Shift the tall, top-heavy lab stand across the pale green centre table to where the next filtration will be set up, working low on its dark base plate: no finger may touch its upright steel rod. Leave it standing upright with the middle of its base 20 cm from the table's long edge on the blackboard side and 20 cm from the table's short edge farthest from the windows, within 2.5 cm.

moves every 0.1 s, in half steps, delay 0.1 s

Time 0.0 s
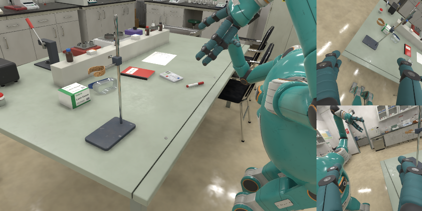C530 R577569508459506409413527542126t500425646i512574647m488574647e642629564 L535537403440573532510468594126t500575645i512426647m488426647e579546331

hold
Lt500502499i500498499m500498499
Lt500510494i500490495m500490495
Lt500519488i500480489m500480489
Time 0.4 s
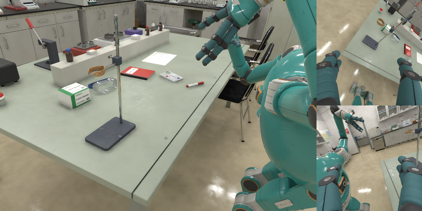C530 R577569508459506409413527542126t500425646i512574647m488574647e642629564 L535537403440573532510468594126t500576645i512425646m488425646e579546331

Lt500523483i500476484m500476484
Lt500518485i500481486m500481486
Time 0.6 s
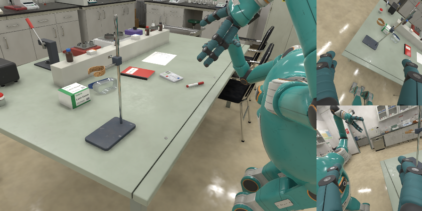C530 R577569508458506409413527542126t500425646i512574647m488574647e642629564 L535537403440573532510468594126t500588638i512413640m488413640e579546331

hold
hold
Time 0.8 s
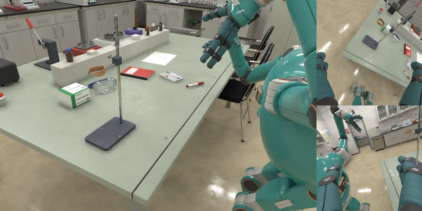C530 R577569508458506409413527542126t500425646i512574647m488574647e642629564 L535537403440573532510468594126t500600628i512401631m488401631e579546331

hold
hold
R500506500 L498504501
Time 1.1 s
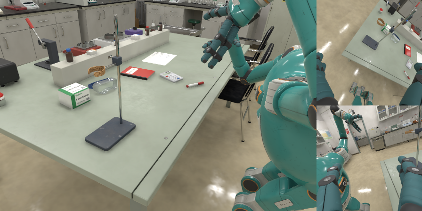C530 R577569508458506409413527542126t500425646i512574647m488574647e642629564 L535537403440573532510468594126t500602626i512400630m488400630e579546331

R498516501e510508511 L496516501e506510500
R498530501499500498500e513518521 L497530503499500498500e510524503
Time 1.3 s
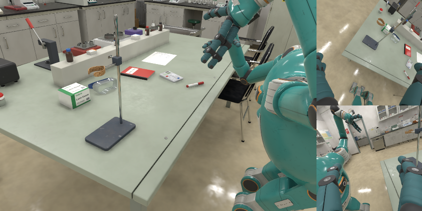C530 R577570508458506409413527542126t500425646i512574647m488574647e642629564 L535538403440573532510468594126t500602626i512400630m488400630e580546331

R500540500e512530521 L499540503e508536504
R500546500e512538515 L500546500e511544501
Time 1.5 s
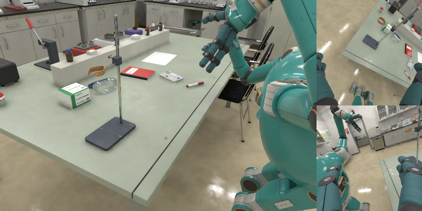C530 R577573508459506409413528542126t500425646i512574647m488574647e644631566 L534541404440574531510468594126t500602626i512400630m488400630e581548331

R500552500e515540512 L499550498e512548498
R500546500e510538511 L502546499e506544500
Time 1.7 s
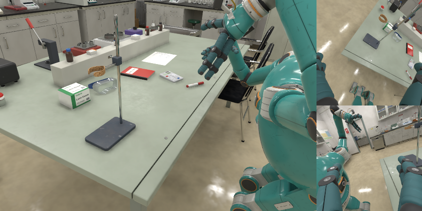C530 R577579508458506409413528542126t500425646i512574647m488574647e645635568 L534546404441574531510468594126t500602626i512400630m488400630e582553331

R500538500e503534509 L502540499e503540501
R500534500e501532510 L500534500e501538502
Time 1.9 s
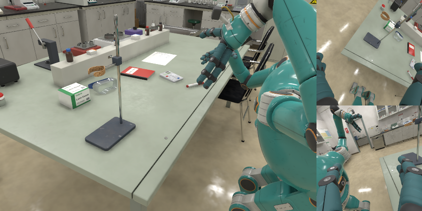C530 R577584508458506409413528542126t500425646i512574647m488574647e647639569 L534552404440574531510468594126t500602626i512400630m488400630e583558331

R500536500e503534509 L500536500e501538502
R500540500e504536507 L500540500e503540501
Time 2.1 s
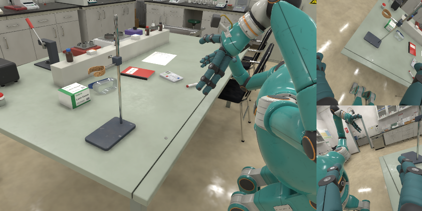C530 R577588508458506409413528542126t500425646i512574647m488574647e647643570 L534556404440574531510468594126t500602626i512400630m488400630e583562332

R500536500e503534508 L500536500e501538502
R500536500e503534508 L500536500e499540503
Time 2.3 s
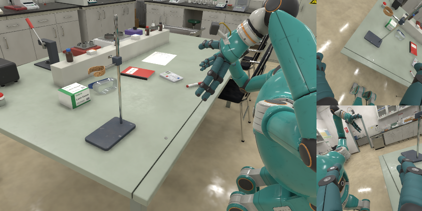C530 R577592508458506409413528542126t500425646i512574647m488574647e647647571 L534560404440574531510468594126t500602626i512400630m488400630e583567332

R500540500e505536509 L502540499e501542502
R500542500e505536509 L502542499e503544501
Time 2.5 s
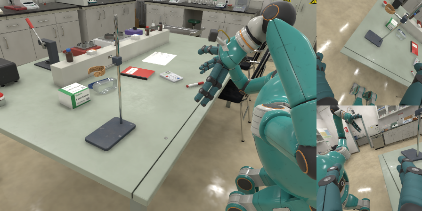C530 R577596508458506409413528542126t500425646i512574647m488574647e648650571 L534564404440574531510468594126t500602626i512400630m488400630e583571332

R502540499e505536509 L500542500e501544502
R502540499e505536509 L500540500e498544501
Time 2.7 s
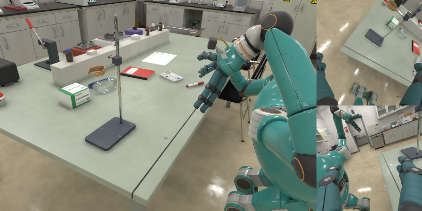C530 R577601508458506409413528542126t500425646i512574647m488574647e648655572 L534569404440574531510468594126t500602626i512400630m488400630e583576332

R500536500e503532509 L501536497e499544503
R500528500e498526513 L501528497501500502500e495540504
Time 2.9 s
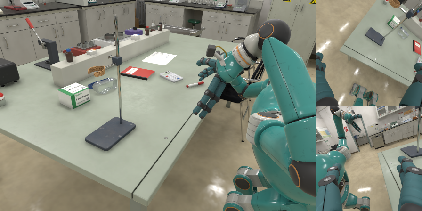C530 R577605508458506409413528542126t500425646i512574647m488574647e649658573 L534573404440574532510468594126t500602626i512400630m488400630e583581332

R502516499501500502500e500514513 L502516499e495526504
Re503502508 L502506499
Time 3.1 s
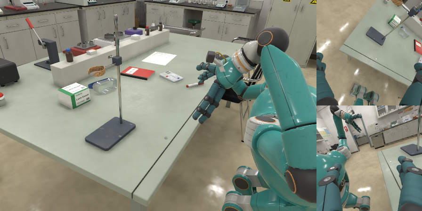C530 R577609508458506409413528542126t500425646i512574647m488574647e649661575 L535577404440573532510468594126t500602626i512400630m488400630e583585333

hold
hold
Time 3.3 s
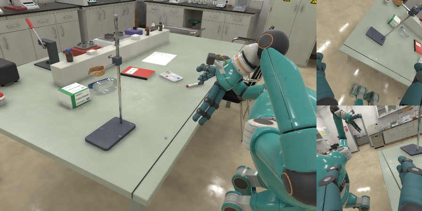C530 R577609508458506409413527542126t500425646i512574647m488574647e649662576 L535577403440573532510468594126t500602626i512400630m488400630e582587333

hold
hold
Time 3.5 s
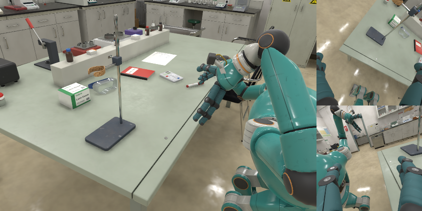C530 R577609508458506409413527542126t500425646i512574647m488574647e649662576 L535577403440573532510468594126t500602626i512400630m488400630e582587333

hold
R500500500
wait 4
L489510506496506501500t500495504i500506503m500506503e473508503
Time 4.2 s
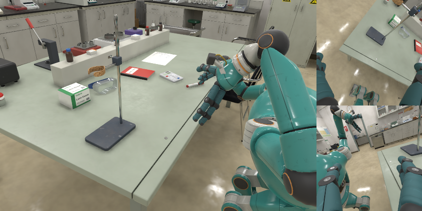C530 R577609508458506409413527542126t500425646i512574647m488574647e649662576 L535577403440573532510468594126t500602626i512400630m488400630e582587333

L478520510492512501500e451516504
L463530517488518502500t500495504e453516505
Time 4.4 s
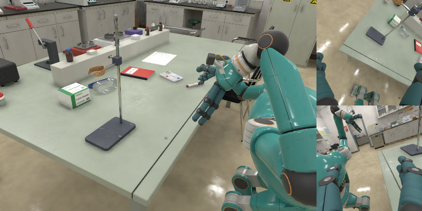C530 R577609508458506409413527542126t500425646i512574647m488574647e649662576 L534578404440573532512469594126t500601626i512401631m488401631e580587333

L455538522486524503500t500500501i500501500m500501500
L449544524484528503500t500497503i500503502m500503502
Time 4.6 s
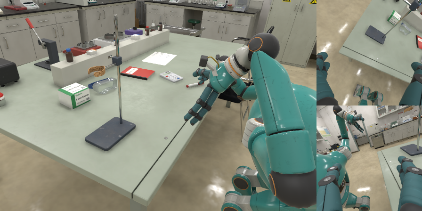C530 R577609508458506409413527542126t500425646i512574647m488574647e649662576 L530581406442574533519473594126t500598629i512407634m488407634e575589333

L445546525482530504500t500498502i500499500m500499500
L444546528482530504500i500498499m500498499
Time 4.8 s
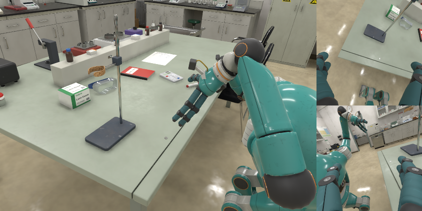C530 R577609508458506409413527542126t500425646i512574647m488574647e649662576 L525586408445576534529479593126t500597630i512408634m488408634e572591334

L446546527485530505500
L443548526485532505500
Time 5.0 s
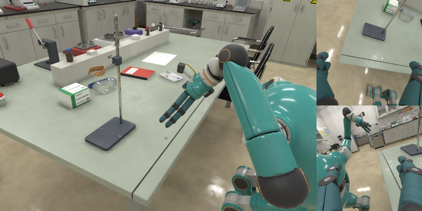C530 R577609508458506409413527542126t500425646i512574647m488574647e649662576 L519591411448578536540485590126t500595631i512407634m488407634e569591335

L443546526485532505500
L443546526485530505500
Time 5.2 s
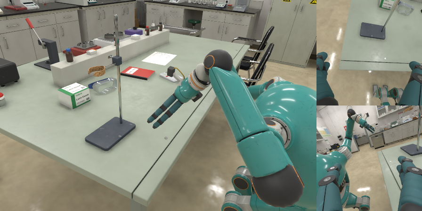C530 R577609508458506409413527542126t500425646i512574647m488574647e649662576 L513596414451579537551491585126t500595631i512406634m488406634e567591335

L445548525487530506500
L443548526487532506500
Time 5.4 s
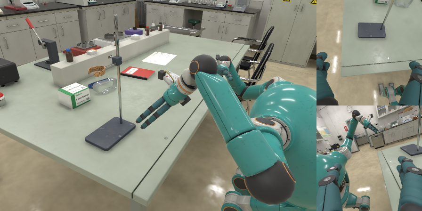C530 R577609508458506409413527542126t500425646i512574647m488574647e649662576 L507601417454580538561497579126t500595631i512406633m488406633e564591337

L444548528487532506500
L444548528487532506500
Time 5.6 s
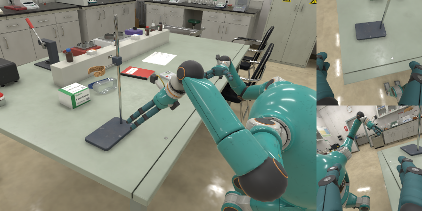C530 R577609508458506409413527542126t500425646i512574647m488574647e649662576 L500607420458581540570502571126t500595631i512406633m488406633e560591339

L445546525487534506500
L445546525490534508500
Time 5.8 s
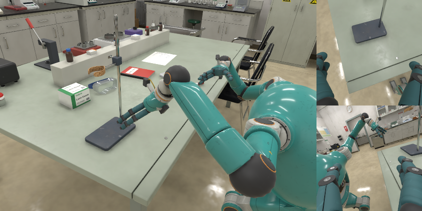C530 R577609508458506409413527542126t500425646i512574647m488574647e649662576 L494612423461582541579507561126t500595631i512406633m488406633e556591341

L444548528490532508500
L444548528490532508500
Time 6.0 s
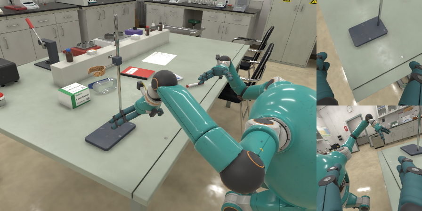C530 R577609508458506409413527542126t500425646i512574647m488574647e649662576 L488617426465583543586511550126t500595631i512406633m488406633e551592344

L446546527492532507500
L445548525492534507500
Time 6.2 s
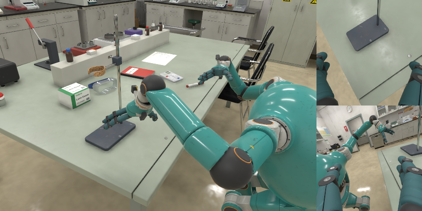C530 R577609508458506409413527542126t500425646i512574647m488574647e649662576 L482622429468584544591515539126t500595631i512406633m488406633e546593347

L445546525492534509500
L444548528492534509500
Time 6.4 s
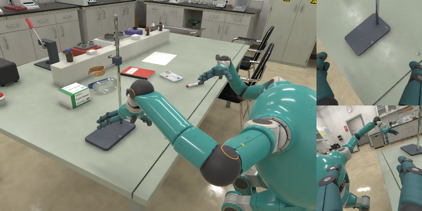C530 R577609508458506409413527542126t500425646i512574647m488574647e649662576 L476627432472585545595518526126t500595631i512406633m488406633e541595351

L444548528492532509500
L446548527492532509500
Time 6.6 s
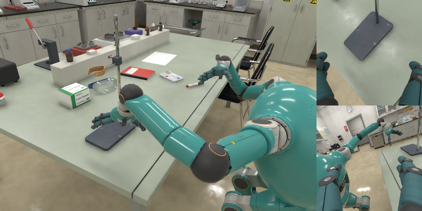C530 R577609508458506409413527542126t500425646i512574647m488574647e649662576 L470633435475585546597521513126t500595631i512406633m488406633e536597355

L445546525494534508500
L451542523496530508500e467522545
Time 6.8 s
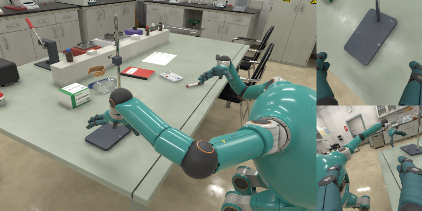C530 R577609508458506409413527542126t500425646i512574647m488574647e649662576 L464638438478586547597524500126t500595631i512406633m488406633e531600360

L460534520496524508500e472516541
L471522514498518507500e481514530
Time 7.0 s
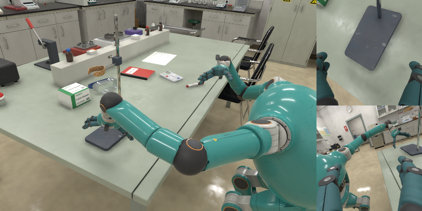C530 R577609508458506409413527542126t500425646i512574647m488574647e649662576 L458643440482586548596527488126t500595631i512406633m488406633e527603366

L482516508499512504500e488512519
L491510505e493504511
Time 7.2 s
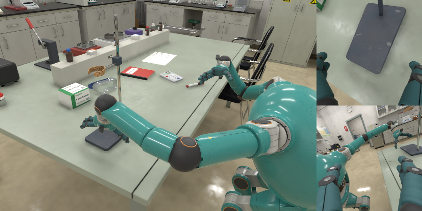C530 R577609508458506409413527542126t500425646i512574647m488574647e649662576 L455645442483586548594529481126t500595631i512406633m488406633e524604369

hold
L500500500
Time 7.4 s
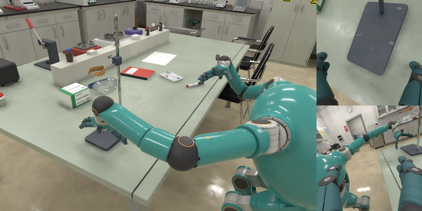C530 R577609508458506409413527542126t500425646i512574647m488574647e649662576 L454647442484586549593529478126t500595631i512406633m488406633e524605371

hold
hold
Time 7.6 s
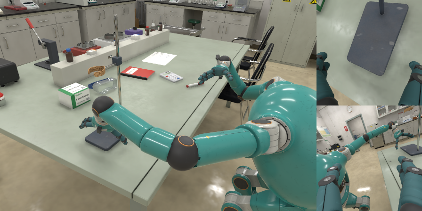C530 R577609508458506409413527542126t500425646i512574647m488574647e649662576 L454647442484586549593530479126t500595631i512406633m488406633e524605371

hold
L497502510497500492500
L493506517495500487500
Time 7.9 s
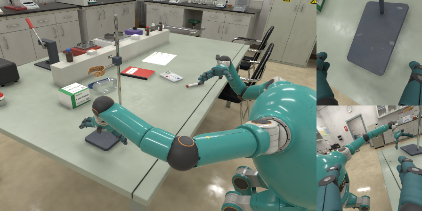C530 R577609508458506409413527542126t500425646i512574647m488574647e649662576 L454647442484586549593530479126t500595631i512406633m488406633e524605371

L489512525494502483500
L489518525495502479500
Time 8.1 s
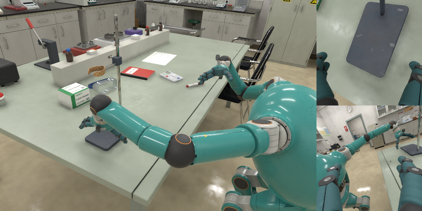C530 R577609508458506409413527542126t500425646i512574647m488574647e649662576 L453647444488587547594525478126t500595631i512406633m488406633e522606375

L493524522492500477500
L495526516493500479500
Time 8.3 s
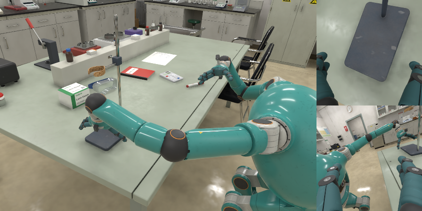C530 R577609508458506409413527542126t500425646i512574647m488574647e649662576 L452649447496589546596516477126t500595631i512406633m488406633e519607383

L498524511495500485500
L499522504497500492500t500496503i500505503m500505503
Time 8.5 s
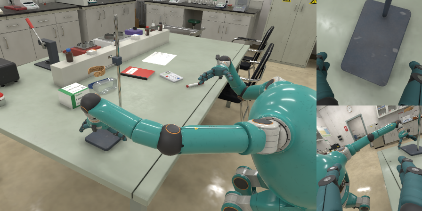C530 R577609508458506409413527542126t500425646i512574647m488574647e649662576 L452652449503590543597508476126t500595631i512406633m488406633e516609390

L500518500t500488509i500512509m500512509
L498514501i500512509m500512509
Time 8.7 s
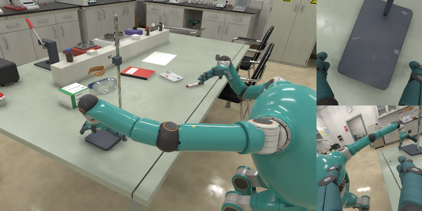C530 R577609508458506409413527542126t500425646i512574647m488574647e649662576 L452654449506590542597504476126t500595632i512406634m488406634e516610394

Lt500489508i500513509m500513509
Lt500489507i500515507m500515507
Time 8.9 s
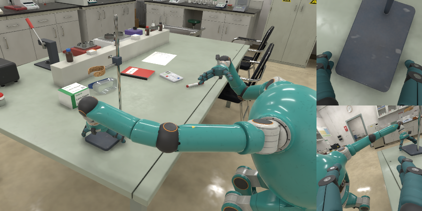C530 R577609508458506409413527542126t500425646i512574647m488574647e649662576 L452656449506590542597504476126t500587638i512414640m488414640e516610394

Lt500489505i500515504m500510503
L502500499499500498500t500489503i500513502m500502500
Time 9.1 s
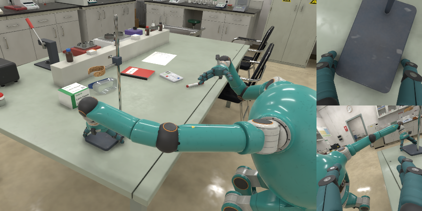C530 R577609508458506409413527542126t500425646i512574647m488574647e649662576 L451656449506590542597504476126t500581642i512422644m488419643e516610394

Lt500490503i500506501
Lt500497502i500504502m500501501
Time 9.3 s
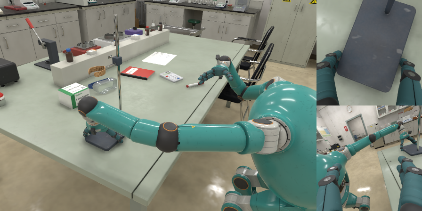C530 R577609508458506409413527542126t500425646i512574647m488574647e649662576 L452656449507590542597504476126t500577644i512430646m488421643e515610394

Lt500491504i500515504m500513505
L507504496t500479506i500525505m500523507
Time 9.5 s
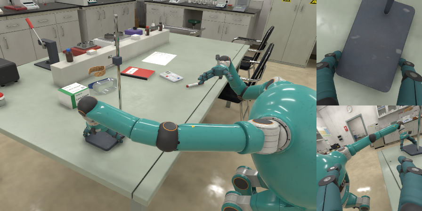C530 R577609508458506409413527542126t500425646i512574647m488574647e649662576 L452656449508590542597503476126t500576644i512429646m488420643e515610395

L515506488t500474506i500527504m500525507
L529506479t500471507i500529504m500526508
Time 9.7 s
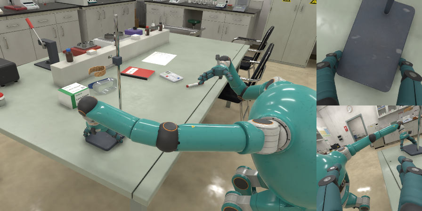C530 R577609508458506409413527542126t500425646i512574647m488574647e649662576 L452656449507590542597503476126t500575645i512431647m488423644e516610393

L541506471t500467507i500533502m500530509
L552506461t500468507
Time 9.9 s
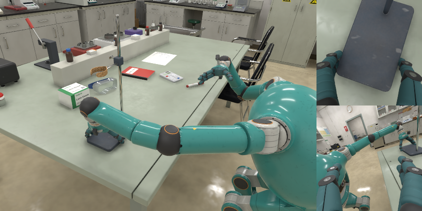C530 R577609508458506409413527542126t500425646i512574647m488574647e649662576 L455656448507590542597503477126t500574645i512432647m488423644e517610388

L561508456498502501500m500529508
L563508455
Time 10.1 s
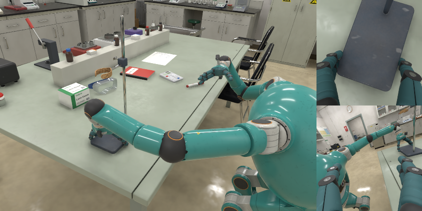C530 R577609508458506409413527542126t500425646i512574647m488574647e649662576 L460656444506590542597504478126t500575645i512433647m488424645e519609380

L559506456
L551506463
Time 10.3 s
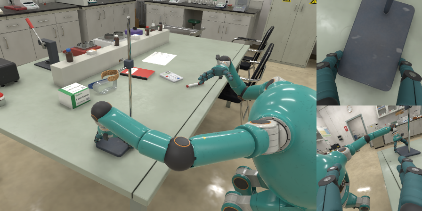C530 R577609508458506409413527542126t500425646i512574647m488574647e649662576 L466656440506591542597504478126t500575645i512433646m488424645e523608371

L542508469
L532508476
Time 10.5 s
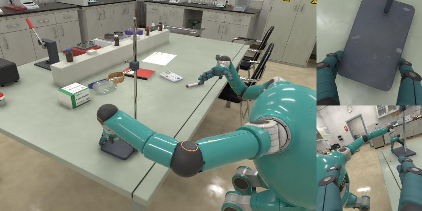C530 R577609508458506409413527542126t500425646i512574647m488574647e649662576 L472656436506591542597504478126t500575645i512433646m488424645e527606365

L524506483
L514508491
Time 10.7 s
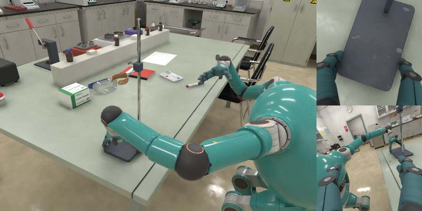C530 R577609508458506409413527542126t500425646i512574647m488574647e649662576 L475656434506591542597504478126t500575645i512433646m488424645e529604362

hold
hold
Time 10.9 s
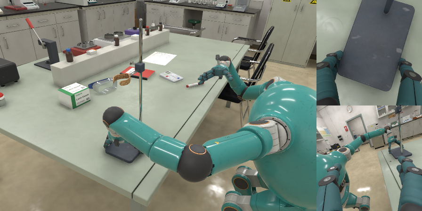C530 R577609508458506409413527542126t500425646i512574647m488574647e649662576 L476656433506591542597504478126t500575645i512433646m488424645e530604361

L505506496500502500500t500484505i500516503m500513505
L504506494t500501500i500501500m500500501
L502504493502502499500i500499500m500499499
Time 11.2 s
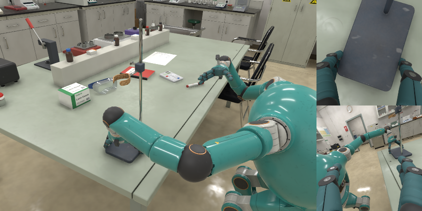C530 R577609508458506409413527542126t500425646i512574647m488574647e649662576 L476656433506590542597504478126t500575645i512433646m488424645e530604360

Lt500503499i500498501m500499499
L500502494502500499500t500504498i500498501m500498498
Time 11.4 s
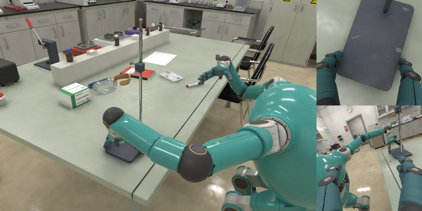C530 R577609508458506409413527542126t500425646i512574647m488574647e649662576 L476656432507590543597504477126t500576645i512430646m488421644e530604360

L500500494501500497500t500508495i500490497m500493495
L497492491t500516489i500478488m500483488
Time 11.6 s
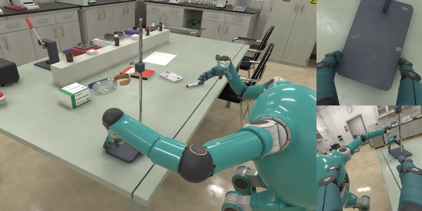C530 R577609508458506409413527542126t500425646i512574647m488574647e649662576 L476656432507590543597504477126t500578644i512428646m488420643e531604360

L495482487500500500500t500520484i500472483m500476483
L497470478498498505500t500517485i500477485m500483488
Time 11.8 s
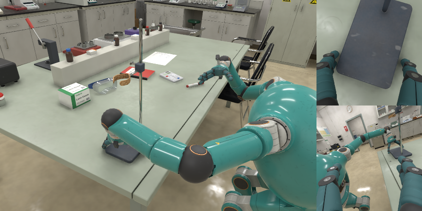C530 R577609508458506409413527542126t500425646i512574647m488574647e649662576 L476655431508590543597503477126t500585640i512420643m488414639e531604360

L503460472493496511500m500492494
L518450460489492518500t500505496i500495497m500497498
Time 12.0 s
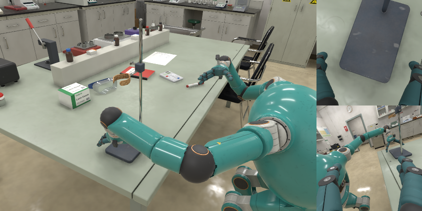C530 R577609508458506409413527542126t500425646i512574647m488574647e649662576 L476652429506590543597504477126t500597630i512402632m488401631e532603359

L533444455484490522500i500499499
L548444454482490523500
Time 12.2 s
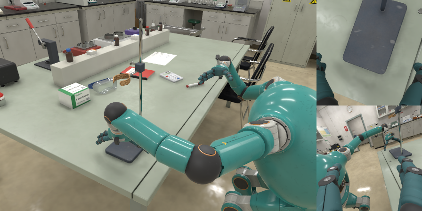C530 R577609508458506409413527542126t500425646i512574647m488574647e649662576 L477647425499592539597510480126t500601626i512397628m488400630e536599355

L556448460485490524500
L562452464485490524500e565474456
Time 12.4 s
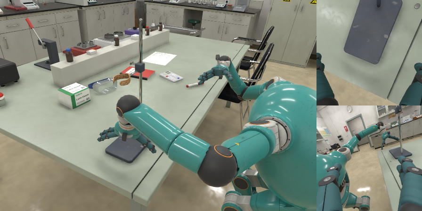C530 R577609508458506409413527542126t500425646i512574647m488574647e649662576 L482641419489594533597517483126t500602626i512398629m488398628e543595349

L565452469484490522500
L560456473486492520500
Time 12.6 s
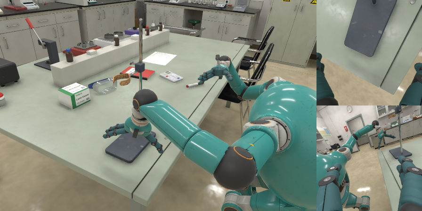C530 R577609508458506409413527542126t500425646i512574647m488574647e649662576 L489636415479594527595526485126t500602626i512398629m488398628e550592344

L552462478488494515500
L537472485494496506500
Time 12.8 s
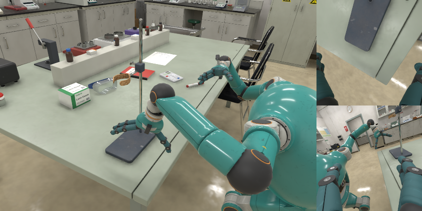C530 R577609508458506409413527542126t500425646i512574647m488574647e649662576 L495631412470593521594533487126t500602626i512398629m488398628e557590341

L526480489
L513490494
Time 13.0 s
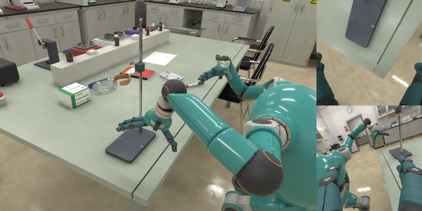C530 R577609508458506409413527542126t500425646i512574647m488574647e649662576 L500627410467593518593536488126t500602626i512398629m488398628e560589339

hold
L500500500
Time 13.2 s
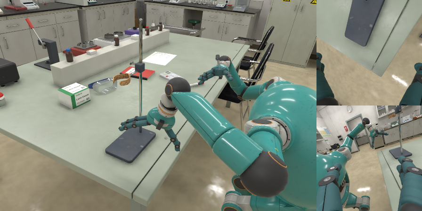C530 R577609508458506409413527542126t500425646i512574647m488574647e649662576 L501626409467593517593535488126t500602626i512398629m488398628e562589339

hold
hold
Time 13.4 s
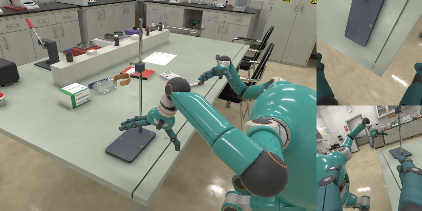C530 R577609508458506409413527542126t500425646i512574647m488574647e649662576 L501626409467593517593535488126t500602626i512398629m488398628e561589339

hold
hold
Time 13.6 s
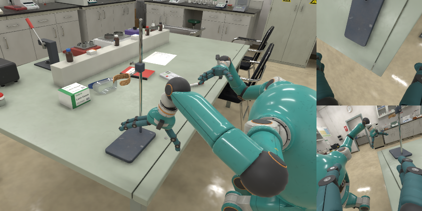C530 R577609508458506409413527542126t500425646i512574647m488574647e649662576 L501626409467593517593535488126t500602626i512398629m488398628e561589339

hold
hold
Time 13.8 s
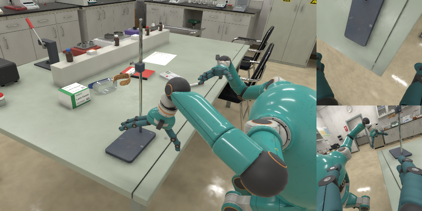C530 R577609508458506409413527542126t500425646i512574647m488574647e649662576 L501626409467593517593535488126t500602626i512398629m488398628e561589339

hold
hold
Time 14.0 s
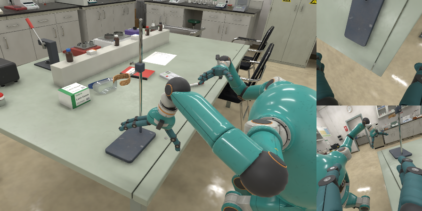C530 R577609508458506409413527542126t500425646i512574647m488574647e649662576 L501626409467593517593535488126t500602626i512398629m488398628e561589339

done
